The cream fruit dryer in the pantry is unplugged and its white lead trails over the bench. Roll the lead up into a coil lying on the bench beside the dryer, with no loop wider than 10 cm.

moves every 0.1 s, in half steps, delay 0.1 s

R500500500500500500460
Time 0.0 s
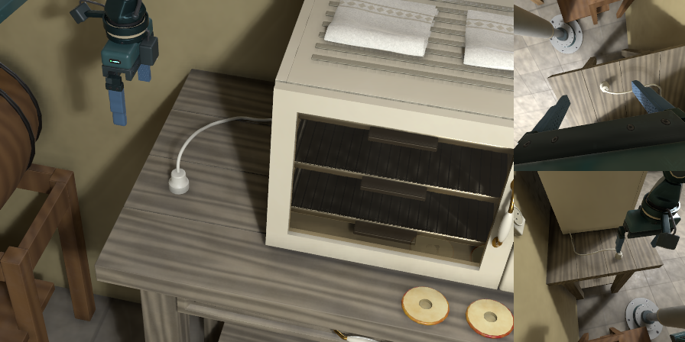C543 R457722526500600500522500598110

R512508502500522500460
R529520503500558500460
R544530505500584500500
R548534506500592500460
R548534506500592500460
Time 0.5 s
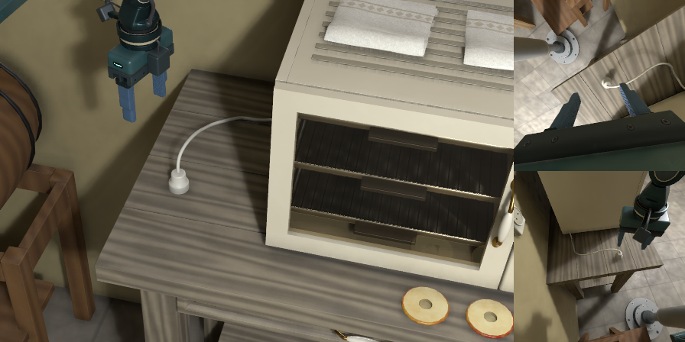C543 R463726527500600500559500581070

R547534504500592500500
R547534504499594498500
R548534506499592498500
R538540508501586497500
R518548507502572499500
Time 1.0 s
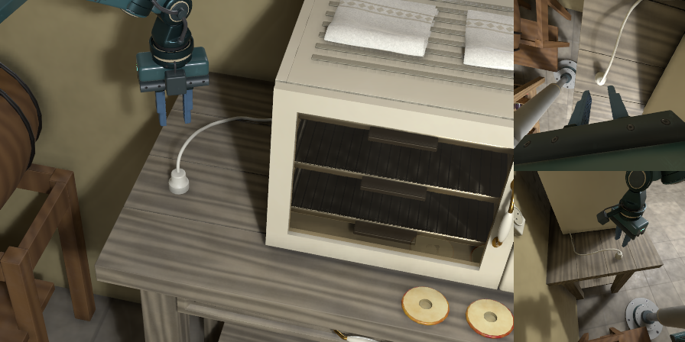C543 R474735528500600500599500514030

R506554508500562500500
R502556510500558500500
R501542508500544500500
R500520504
hold
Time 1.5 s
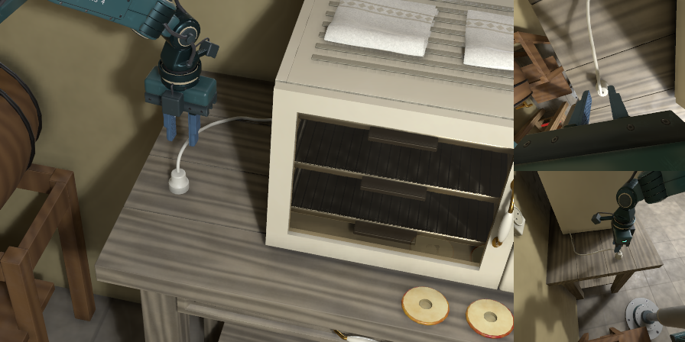C543 R476746530500600500595500467030

R500500500
hold
R499506498
R500528500
R500550500
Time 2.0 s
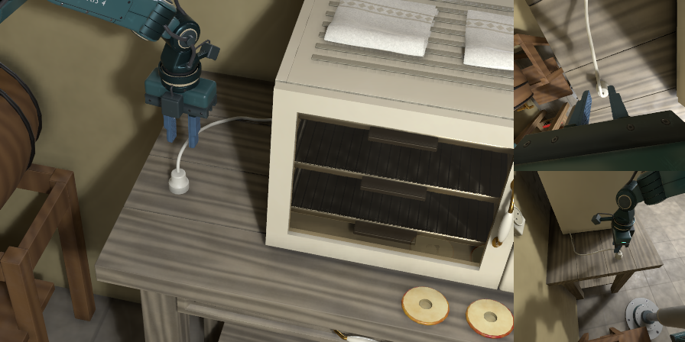C543 R476748530500600500594500467030

R502562499
R502564499
R502566499
R500560500499500498482
R500538500
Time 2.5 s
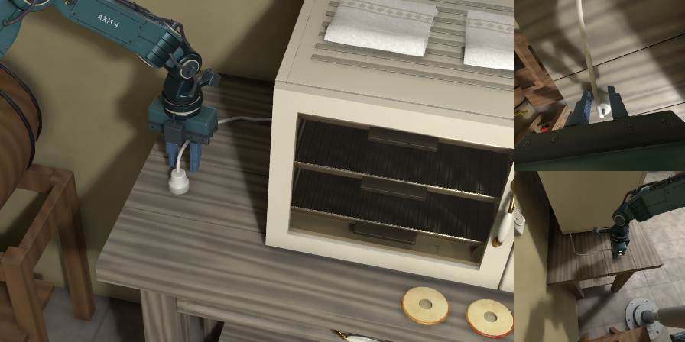C543 R476763530499600500594501467030

R500516500
hold
hold
hold
R475500513500488500500
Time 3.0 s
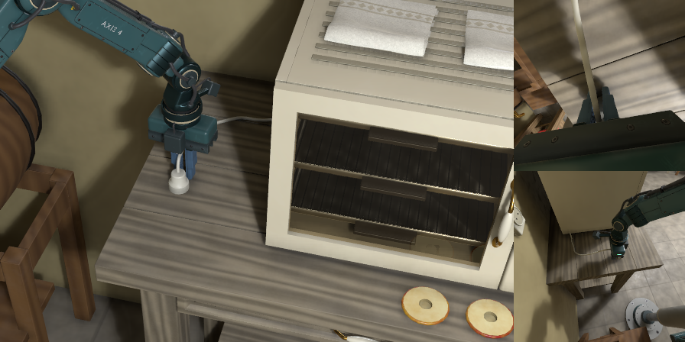C543 R476767530500600500594500467012

R450500526500476500500
R436500534500468500500
R436500534500468500500
R440500538501476502500
R444498543501484502500
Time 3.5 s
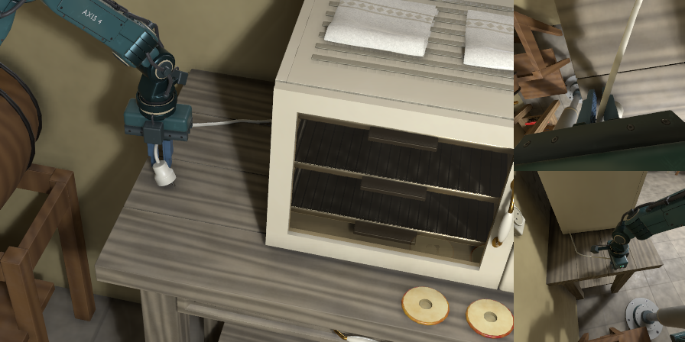C543 R464767536500600499599500488012

R447500544500490500500
R452500545500484500500
R467500549500452500500
R483500551500414500500
R497500538500396500500
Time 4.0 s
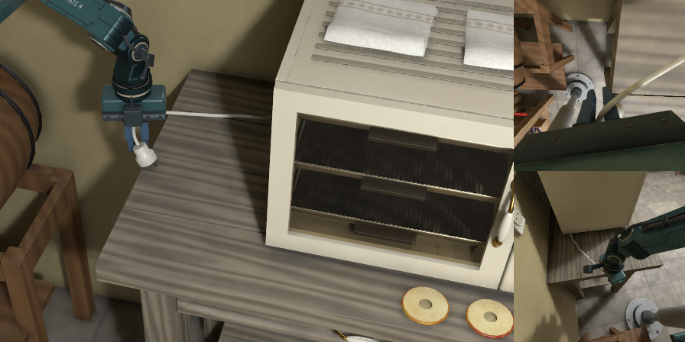C543 R453767548500600500599500513014

R506498525500392500500
R512500519500394500500
R516500517500394500500
R519500520500394500500
R521498524500392500500
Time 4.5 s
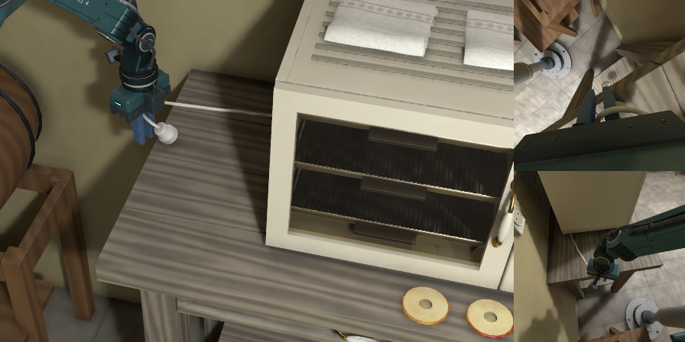C543 R456767554500600500552500585014

R521500524500392500500
R521500519502394499500
R521500513502396499500
R521498508499396498500
R522498506499394498500
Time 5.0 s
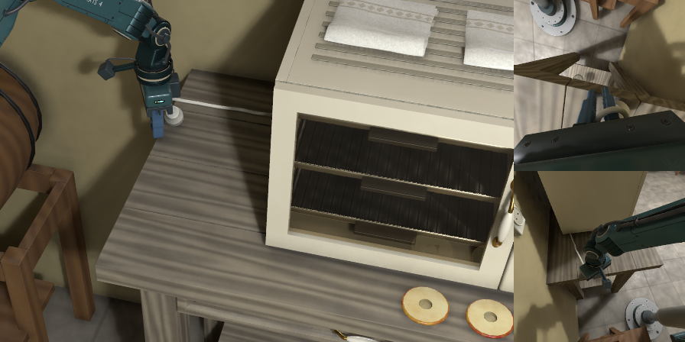C543 R462767559499600500466500594013

R522500506499396498500
R524500505502396499500
R524498511500394500500
R523498518500392500500
R525500528500392500500
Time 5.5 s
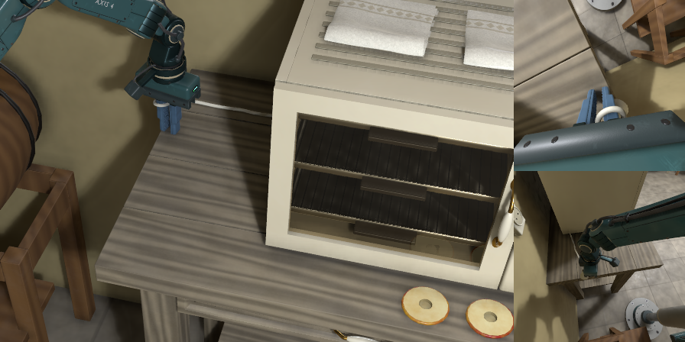C543 R468767561499600500406500533012

R526500535502392499500
R528500536501394497500
R529500533501394497500
R528500525500396500500
R528500514500396500500
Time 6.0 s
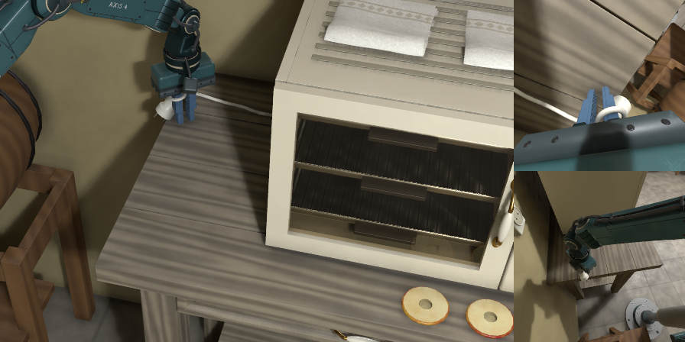C543 R474767569500600500415500447012

R527498508500396500500
R523500503499398498500
R520500500499400498500
R515500500500400500500
R511500500500400500500
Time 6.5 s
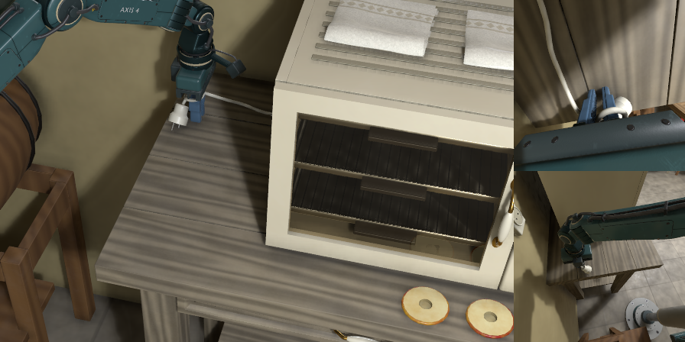C543 R480767570500600499487499401012

R504500500500402500500
R500500500500422500500
R498500501500456500500
hold
hold
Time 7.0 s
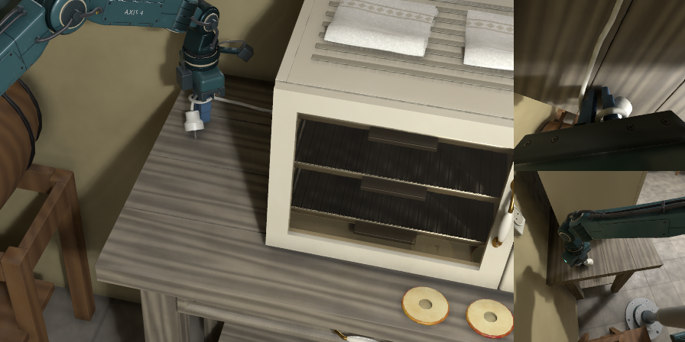C543 R482767570500600500545500411011

hold
R492500497500536500500
R493500490501572502500
R498500486500594500500
R504498483500600500512
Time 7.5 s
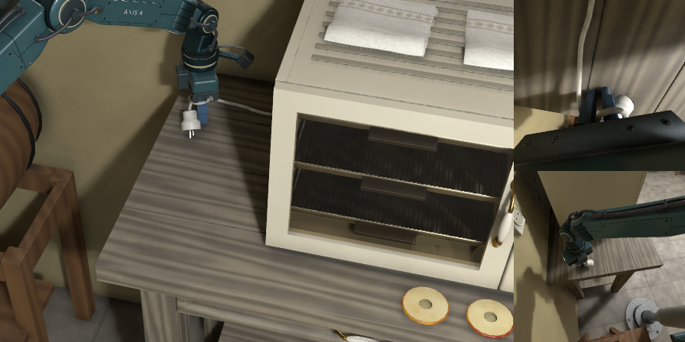C543 R482767569500600500516500401012

R502500480500604500500
R503502477500606500500
R503502477500604500500
R503502477500604500500
R502500484500580500500
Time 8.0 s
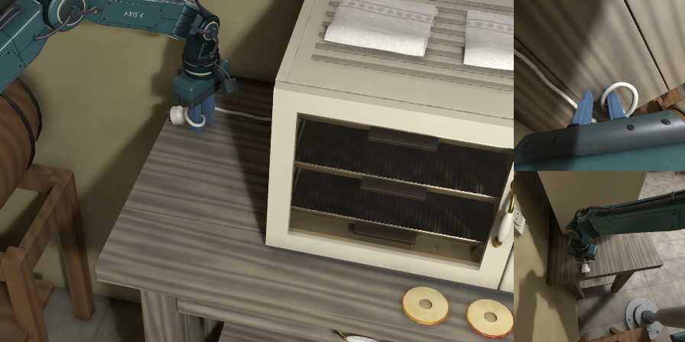C543 R482767564500600500433500426024

R501500491500546500500
R501480497500522500500
R500458500500512500500
R501440502500508500500
R501436502500506500500
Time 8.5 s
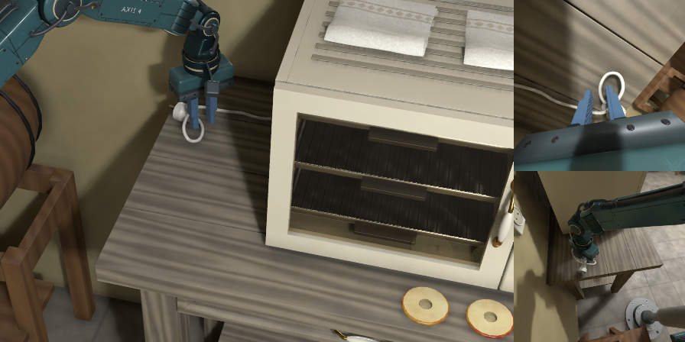C543 R483762562500600500413500452024

R502436499500506500500
R502438499500508500491
R503458501500536500500
R503482501500572500500
R503498501500596500500
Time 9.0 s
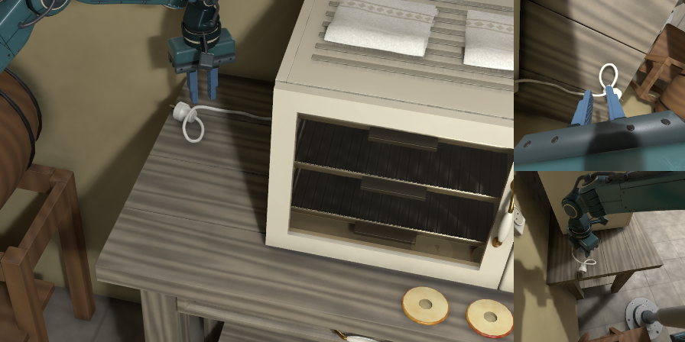C543 R483748562500600500405500468024

R503502503500602500500
R502504504500604500500
R502504504500604500500
R503502501500604500500
R503502501501602502500
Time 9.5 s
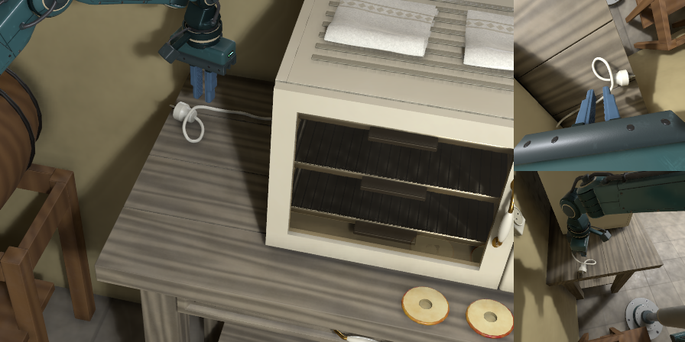C543 R484749563500600500415500553015

R503502501501604502500
R503504503500604500500
R503502503500606500500
R501502502500602500500
R501500502500570500500
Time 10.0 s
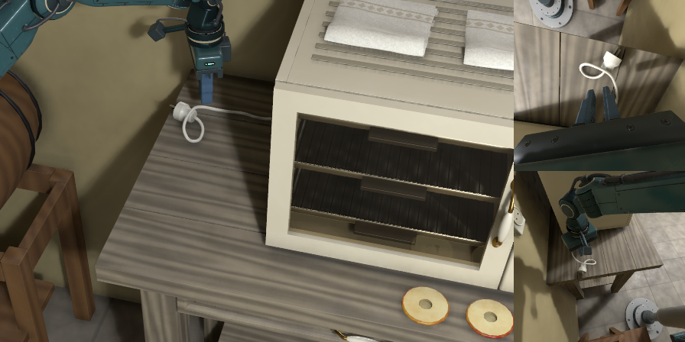C543 R484749564500600500488500599015

R500500500500532500500
R500500500500508500500
hold
hold
R494512501500538500500
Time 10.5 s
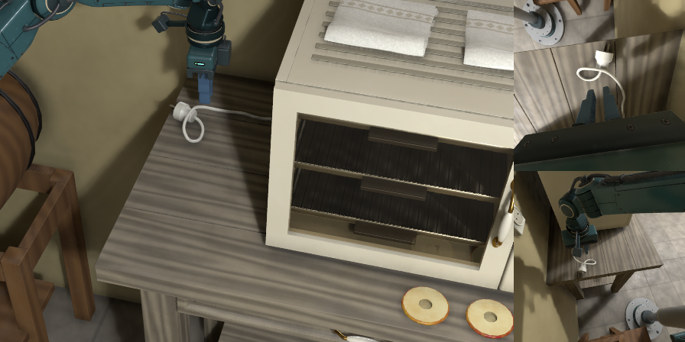C543 R484749564500600500511500599015

R487524501500578500500
R483532501500598500500
R486534502502594499500
R491542499500562500500
R496550500500526500500
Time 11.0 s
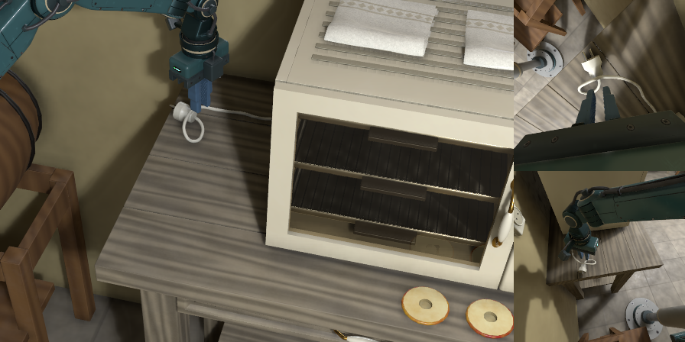C543 R481756564500600500568500573015

R500556500
R500552500
R500536500500500500500
hold
hold
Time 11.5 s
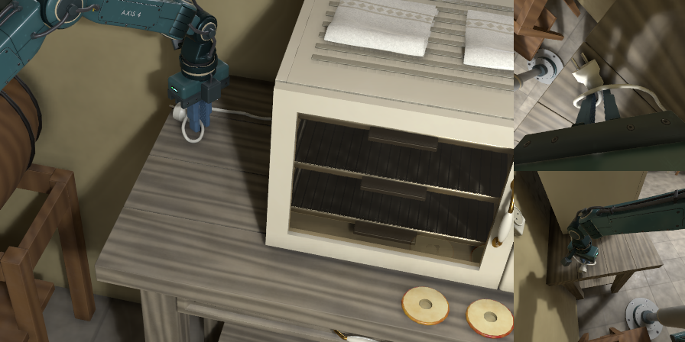C543 R481767564500600500573500569015

hold
R506500508500460500500
R512502519500420500500
R516502523500398500500
R516500523500396500500
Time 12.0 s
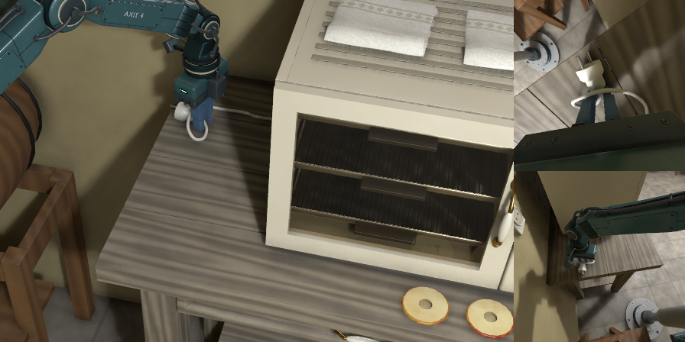C543 R483767566500600500545500589015

R512500517500396500500
R508500509500396500500
R506500504500394500500
R504502500500396500500
R504502500500394500500
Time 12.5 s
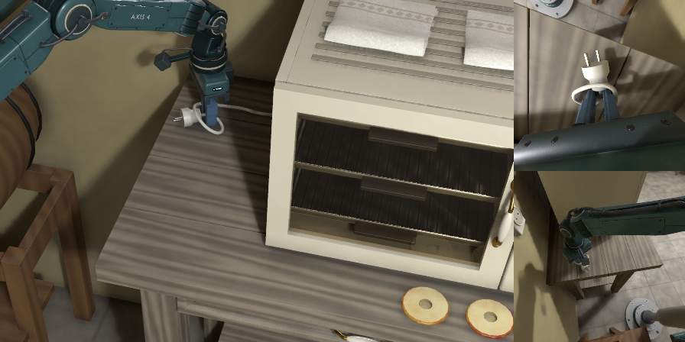C543 R486767569500600500459500591015

R503502501500394500500
R503500501500392500500
R503500501500392500500
R504502500498394501500
R505502502498394501500
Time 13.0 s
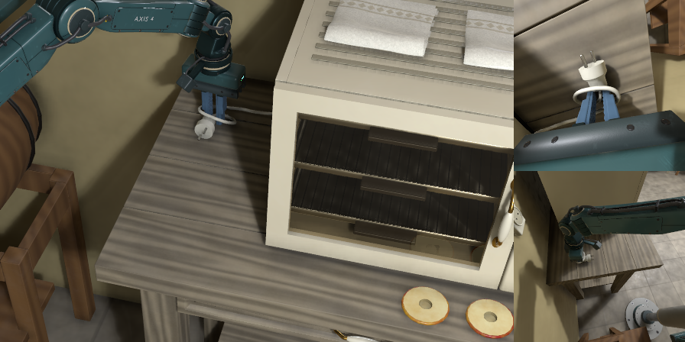C543 R489767569501600500401501516014

R507502501499394503500
R509500501499392503500
R509500501498396501500
R512502502500398500500
R512502502501398502500
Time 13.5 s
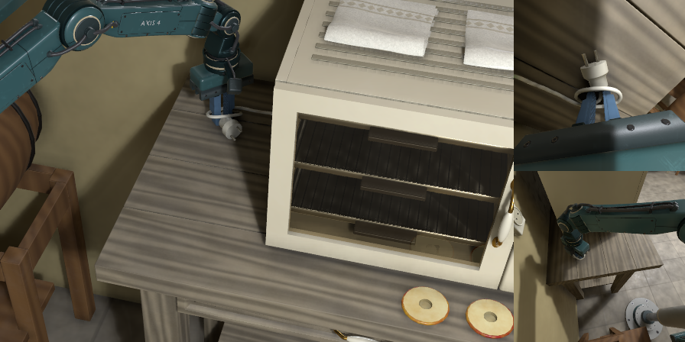C543 R492767569501600500419500441015

R516502502501398502500
R514502503498398501500
R514502503498398501500
R514502503499398503500
R514504503499396503500
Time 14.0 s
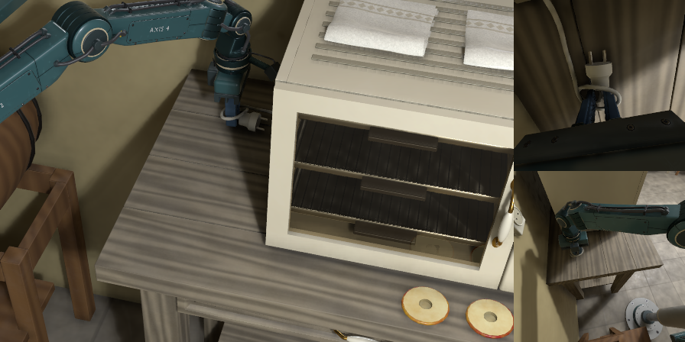C543 R497766569501600500491500400015

R510504502501420502500
R501504502501458502500
hold
hold
hold
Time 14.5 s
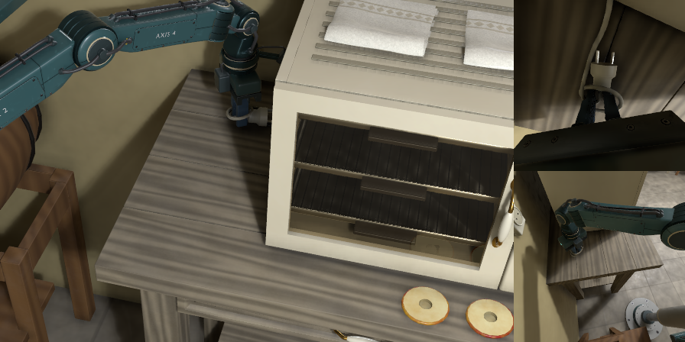C543 R500767569501600500534500406015

R492504501499536503500
R491504499501578502500
R490504498501602502500
R493500494500606500500
R497500493500608500500
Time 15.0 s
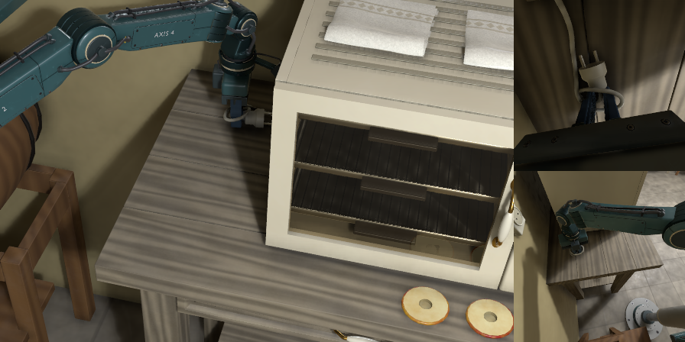C543 R499767568500600500483500401015

R501498491500606500500
R501484493500586500500
R501464493500558500500
R500448496500538500500
R500444496500532500500
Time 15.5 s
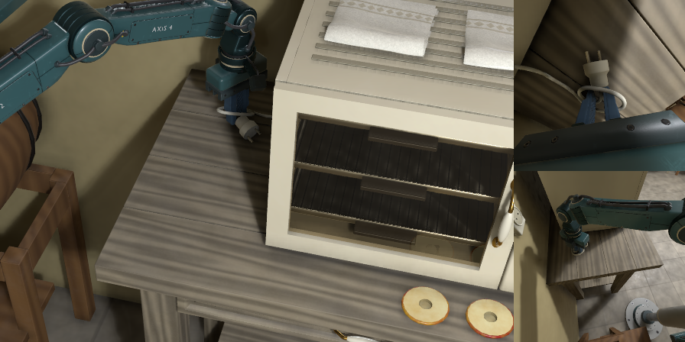C543 R499763567500600500423500437015

R499442498500532500500
R500444496500532500500
R501460497500550500500
R501480497500578500500
R500494500500596500500
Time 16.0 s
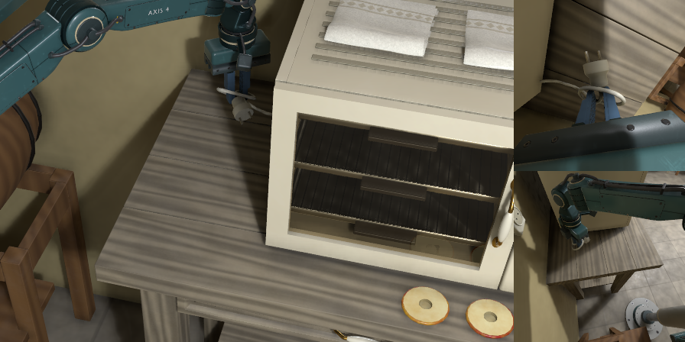C543 R499751566500600500405500468015

R500498500500604500500
R501500502500606500500
R501500502500604500500
R500500500500604500500
R500500500502604499500
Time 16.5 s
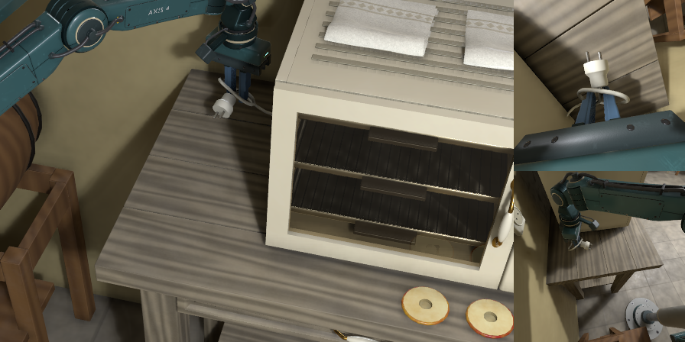C543 R499750566500600499415501553015

R502500499502604499500
R502500499501604502500
R502500499501606502500
R500502500500606500500
R500500500500604500500
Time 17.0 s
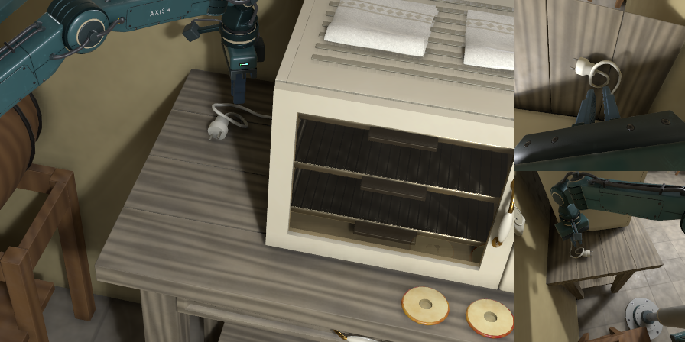C543 R499750566500600500489500599015

R500500500500604500500
R502500499500604500500
R502500499500604500500
R501500502500576500500
R500500500500536500500
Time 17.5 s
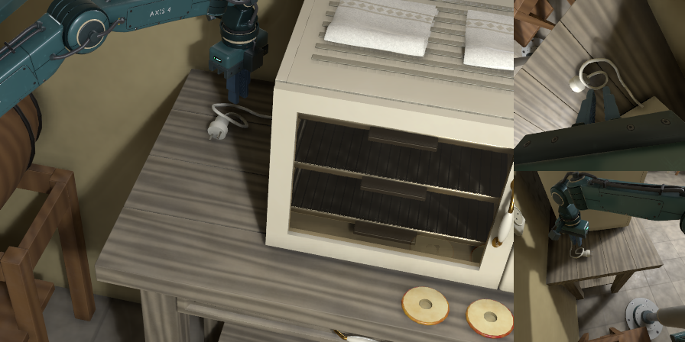C543 R499750566500600500570500571015

hold
hold
R494506502500538500500
R489512505500576500500
R485514506500598500500
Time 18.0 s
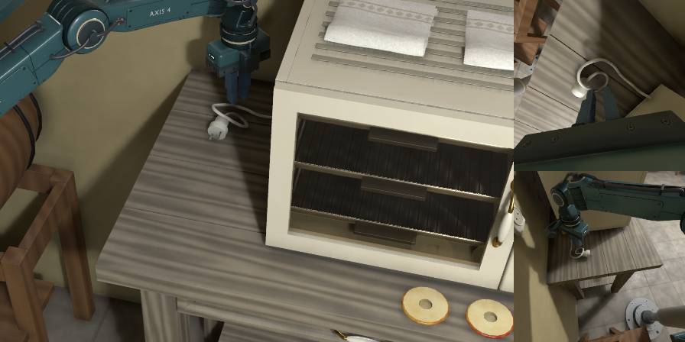C543 R499751566500600500585500552015

R484514504500600500500
R484514504500598500500
R483516505500598500500
R487524505499584498500
R493538503500546500500
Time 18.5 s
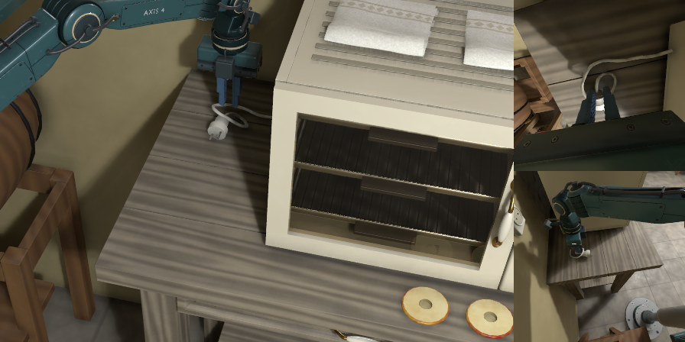C543 R495755567500600500596500471015

R497550499500516500500
R499556498
R500546500
R500528500
hold
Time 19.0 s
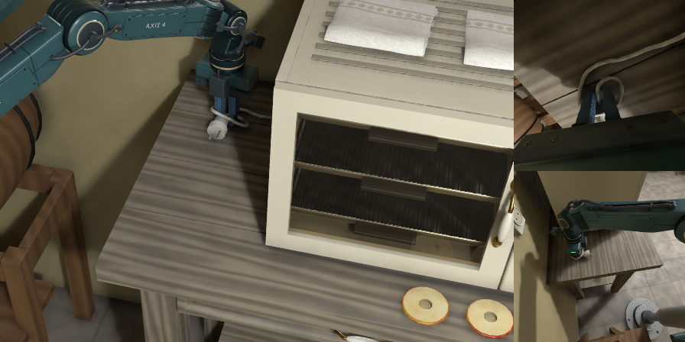C543 R494767568500600500591500458015

hold
hold
R493500503500460500500
R484502504500418500500
R482500508500398500500
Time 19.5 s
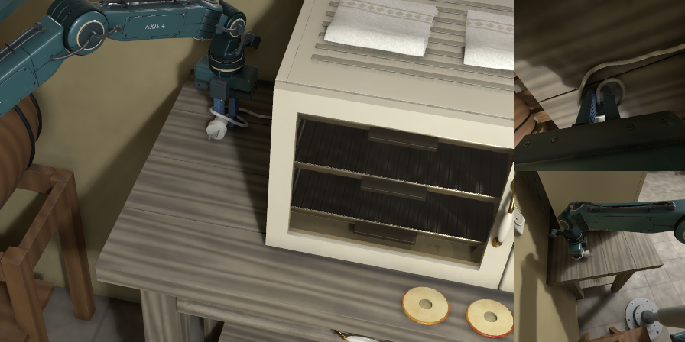C543 R493767568500600500597500474015

R486500508500396500500
R492500506500394500500
R499502503500392500500
R505500502500394500500
R510502502499396503500
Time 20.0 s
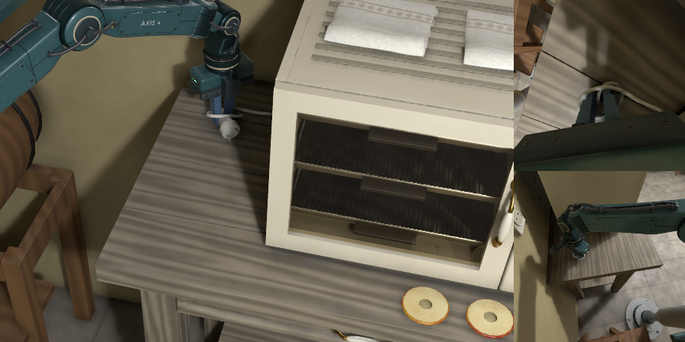C543 R492767569501600500580499559015

R512502502499398503500
R516502502499398503500
R516502502499398503500
R516504502499396503500
R516504502498398501500
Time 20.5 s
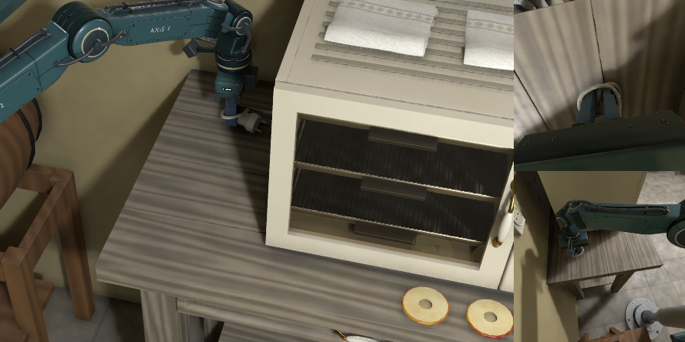C543 R498766569501600500507500600015

R516504502496408495500
R519504503493416490500
R520504502493422488500
R520504502490422487500
R520502502488420488500
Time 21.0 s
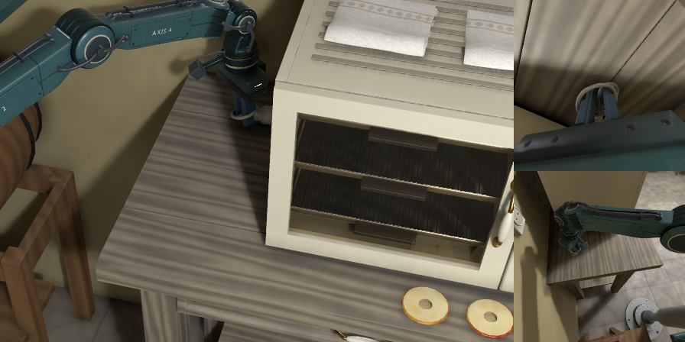C543 R503766569508600498440506580015

R517500504486418488500
R518500506484418487500
R517500508481418486500
R515500509479416485500
R515502509474412485500
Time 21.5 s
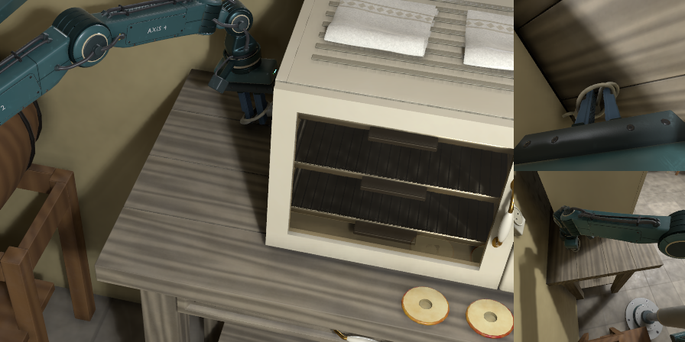C543 R509765568522597495406523526015

R512502512470410487500
R508506514467408488500
R510504504466414486500
R507502501476442490500
R503502501
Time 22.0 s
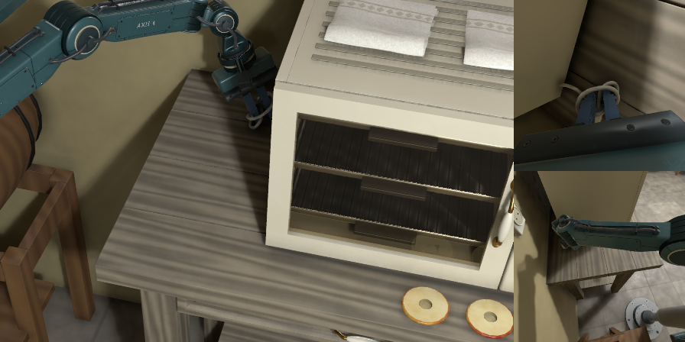C543 R513765569539592492417531453015

hold
hold
hold
hold
hold
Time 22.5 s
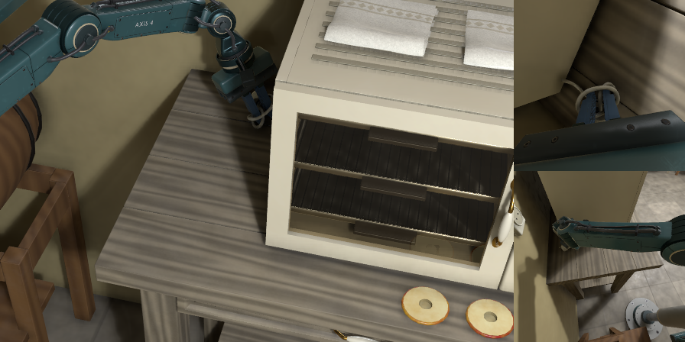C543 R513765569540591492420530448014

hold
hold
hold
hold
hold
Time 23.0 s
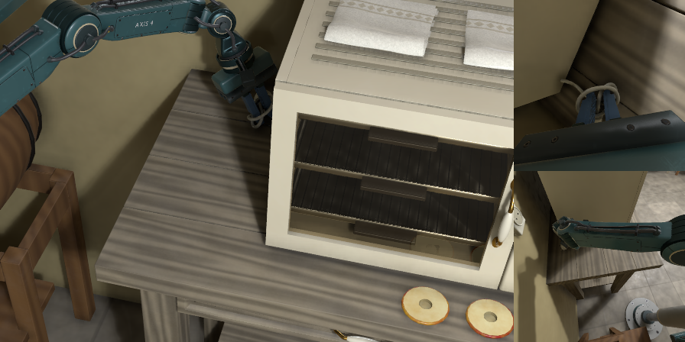C543 R513765569540591492420530448015

R499502498512532503500
R500502496527566508500
R499502494535586511500
R500500496534586509500
R498492496526572511500
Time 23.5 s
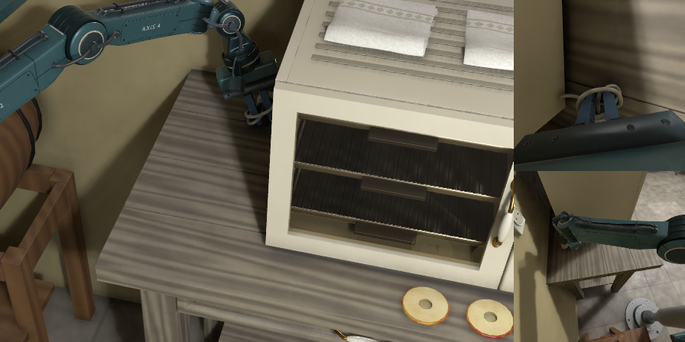C543 R513766568530595493405530500015

R499482494520556511500
R497468497512534508500
R492456501506518504500
R488452503503510501500
R488450503502508499500
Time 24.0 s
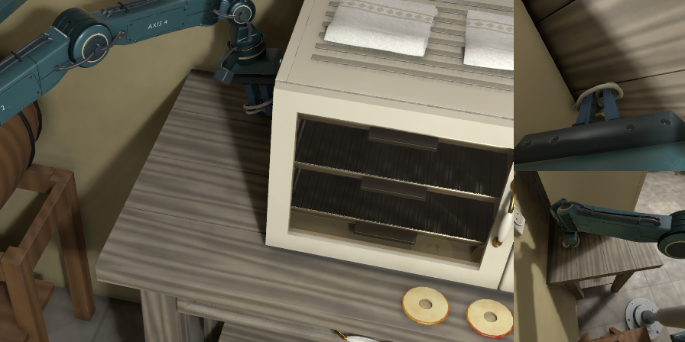C543 R512759568523597495408524530015

R488450503502508499500
R488454503502508499500
R492468501
hold
hold
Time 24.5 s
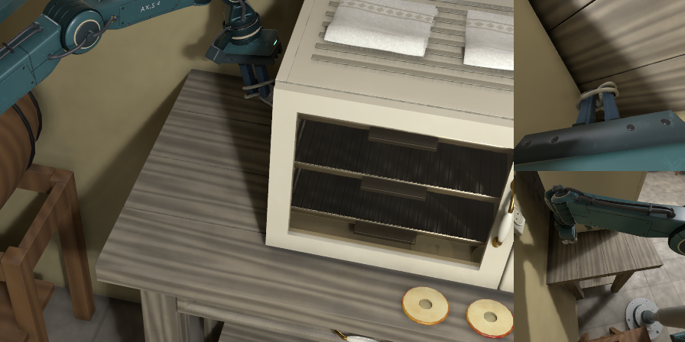C543 R510750568524597495410524536014

R497496503
hold
hold
hold
R496510502502502499500
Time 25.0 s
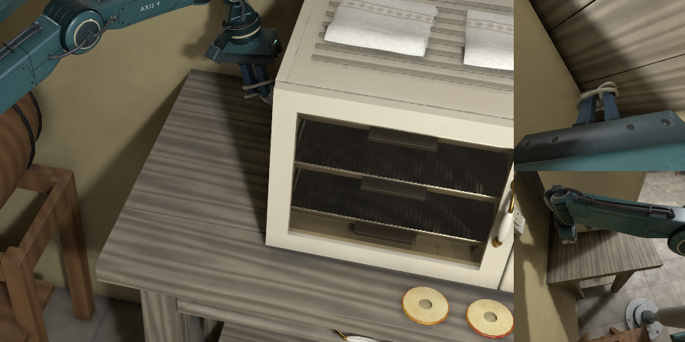C543 R510749568524597495410525537014

R496522502502504495500
R496530502501506493500
R496532502501506493500
R498536501501506493500
R500534500501506493500
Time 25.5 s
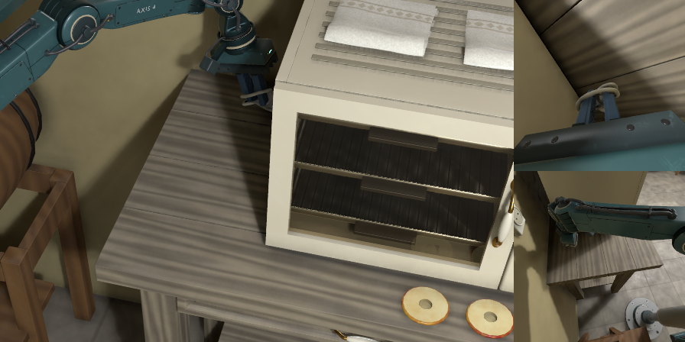C543 R509756568529596494413529541015

R499534498501508493500
R499532498501508491500
R498520496503516486500
R497508493507524480500
R496498491510528476500
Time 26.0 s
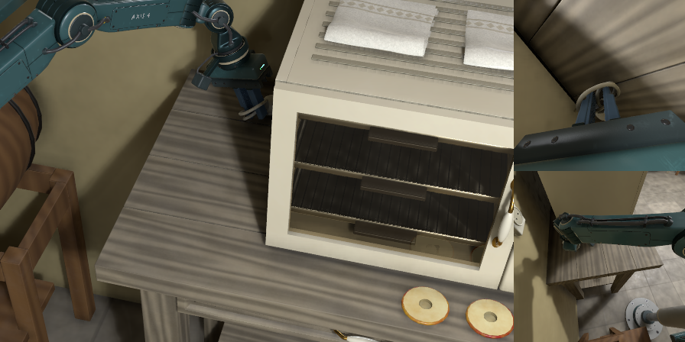C543 R509763568537593493421535549015

R496494491508528479500
R496490495505518487500
R496484495503508497500
R495482498502502504500
R495482498
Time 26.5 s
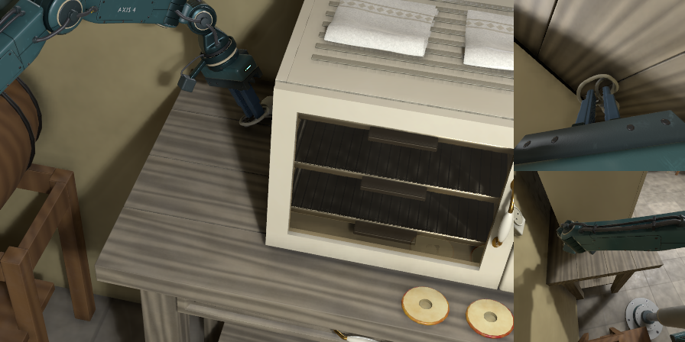C543 R508760566546588491434541563015

R496482500500500504500
R496482500500500504500
R497488499
hold
hold
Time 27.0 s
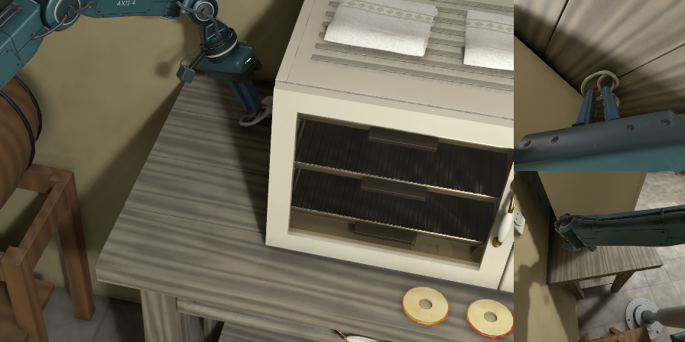C543 R507756566543590491433539563015

hold
R480466489506508515530
R462434477514518529540
R455420467516528532540
R453434461515532531540
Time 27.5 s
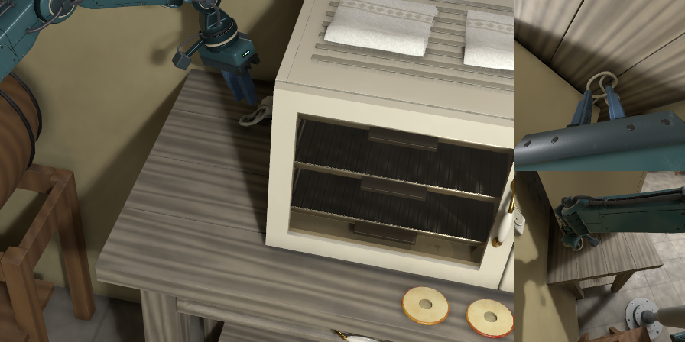C543 R501747562529595494435524572047

R452440459513534531540
R453442455514538529540
R454444439512558523524
R457444418510580518500
R456446408509592516500
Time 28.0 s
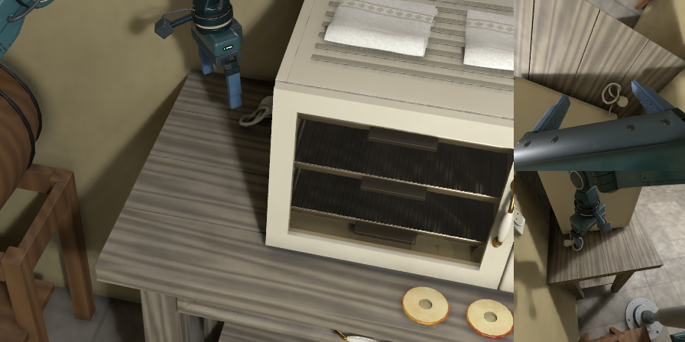C543 R491734551508600498463505593110

R461450412508586514500
R473468442504558509500
R487486475
hold
hold
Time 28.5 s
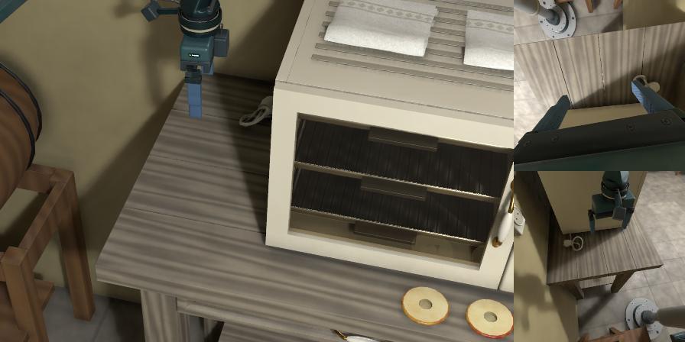C543 R484725536500600500511500599110

R503500501500500500500
R507518517499502498460
R514546544499502494460
R520572568498502490460
R526578576498502486500
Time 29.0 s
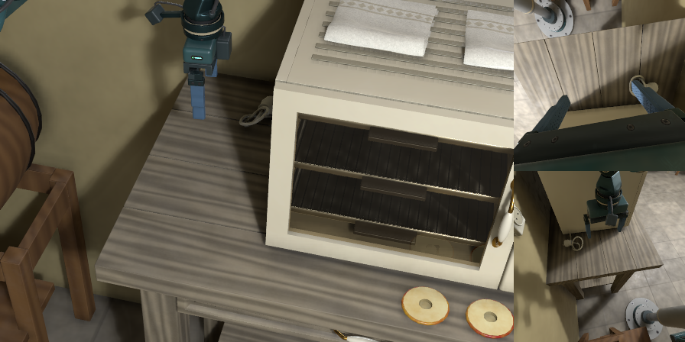C543 R486731542503600499512500599110

R526580576498504486500
R526580576498504486460
R521570565499502487460
R517556549499502487460
R514544533500502489460
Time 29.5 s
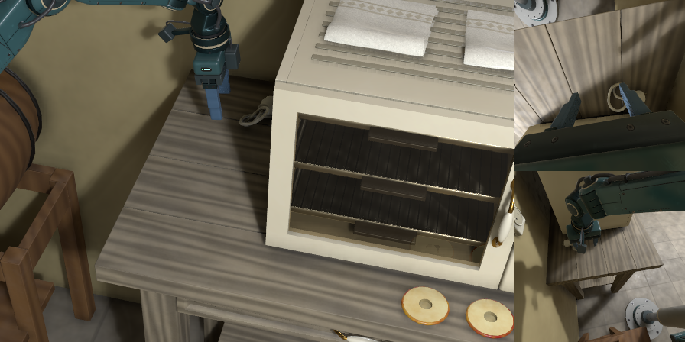C543 R492750559513599497515501599070

R514542527499502492500
R513542525499502492460
R511540526498502490500
R511542521
R509548511
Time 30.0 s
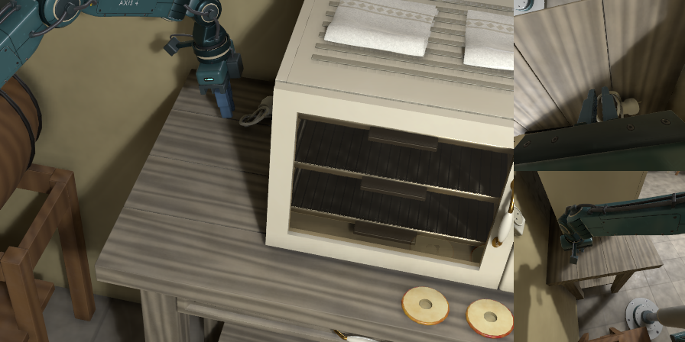C543 R495760566521598495517501599011

R508542503
hold
hold
hold
R500500500
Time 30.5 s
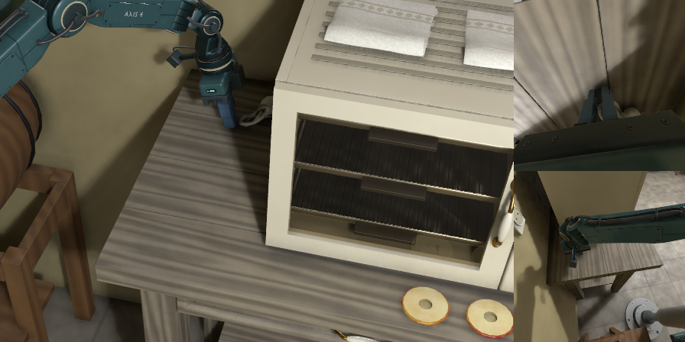C543 R496767567522598495517501599011

R503500501
R514500503
R526500504
R535502505
R535500507
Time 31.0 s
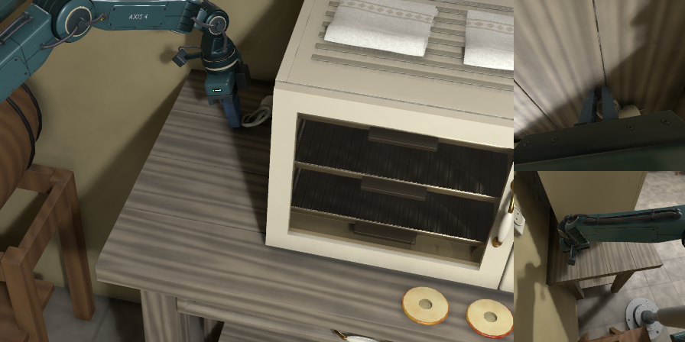C543 R499767568521598495517501599011

R534500509501500497500
R531500513500500496500
R531500513
R531500513498500496500
R531500511
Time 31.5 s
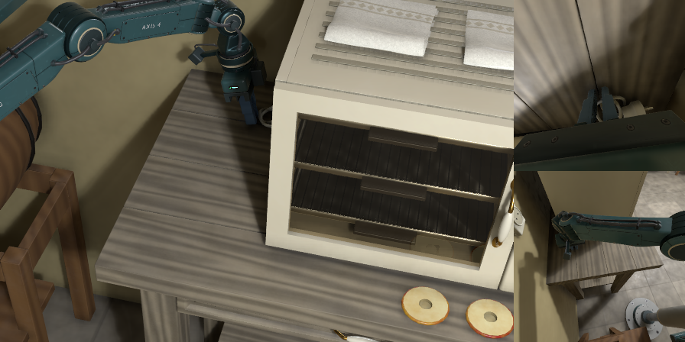C543 R507767570523597495516501599010

R524500511
R502498506
R477496501
R462492499503500501500
R460492498502500504500
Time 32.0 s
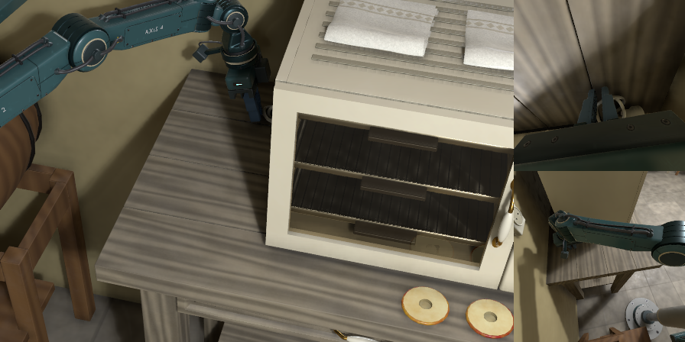C543 R508766572523597495516501599011

R472494497
R487498499
hold
hold
hold
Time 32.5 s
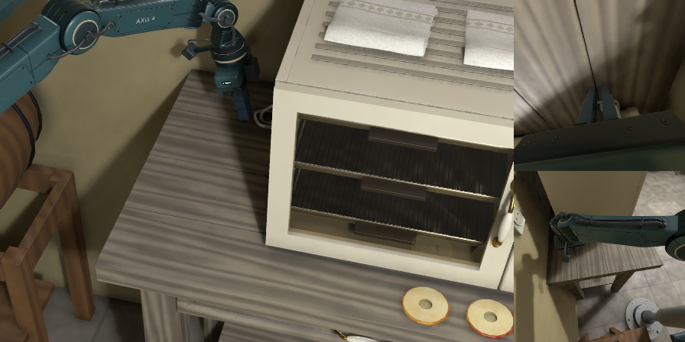C543 R503765571522597495516501599011

R489472489502500504540
R477442477501498508540
R472422471502498510540
R469424468500498511540
R469426452500498511540
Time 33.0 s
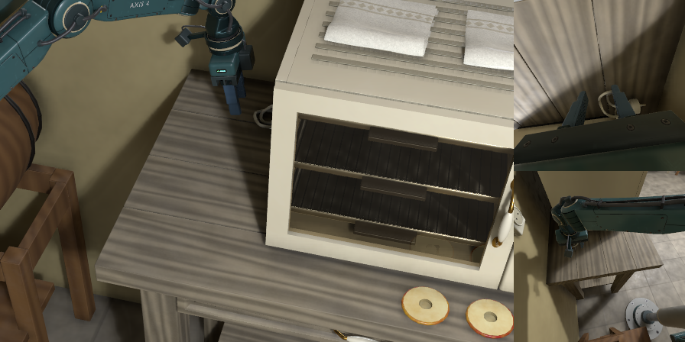C543 R499754567517598497515501599050

R466426436503498512540
R463424424503498512540
R463426424501498513540
R467436427501498513521
R469444428501498513500
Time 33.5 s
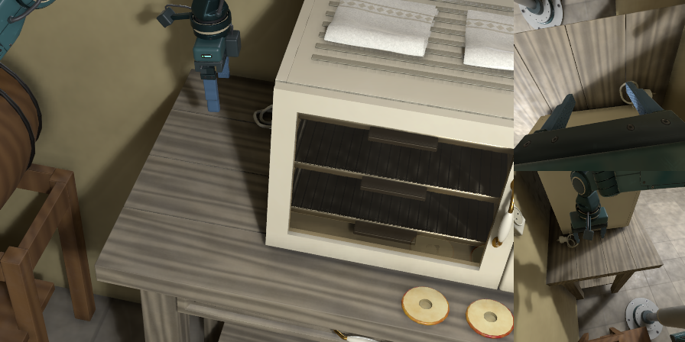C543 R490736551508600498513501599091

R471450427503498512500
R474454433502496510500
R483470455501498506500
hold
hold
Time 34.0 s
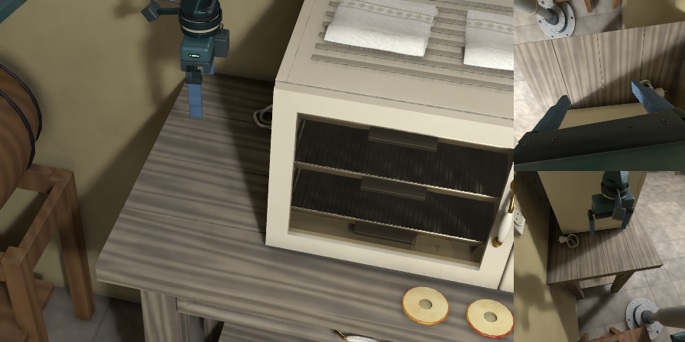C543 R484726536500600500511500599110

hold
hold
hold
hold
hold
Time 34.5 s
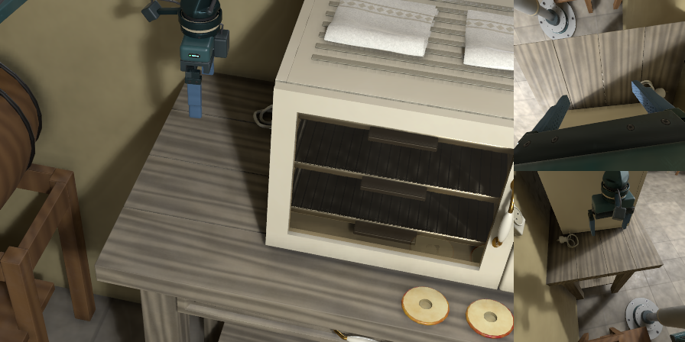C543 R484726536500600500511500599110

hold
hold
hold
hold
hold
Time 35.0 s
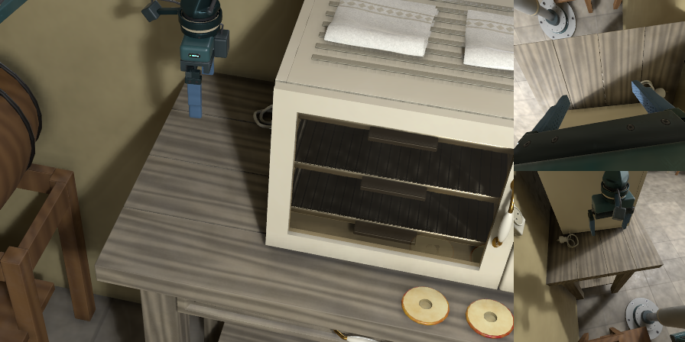C543 R484726536500600500511500599110

hold
hold
hold
hold
hold
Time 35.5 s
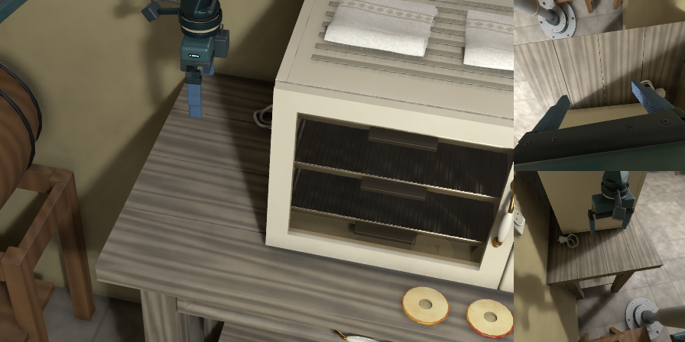C543 R484726536500600500511500599110

done
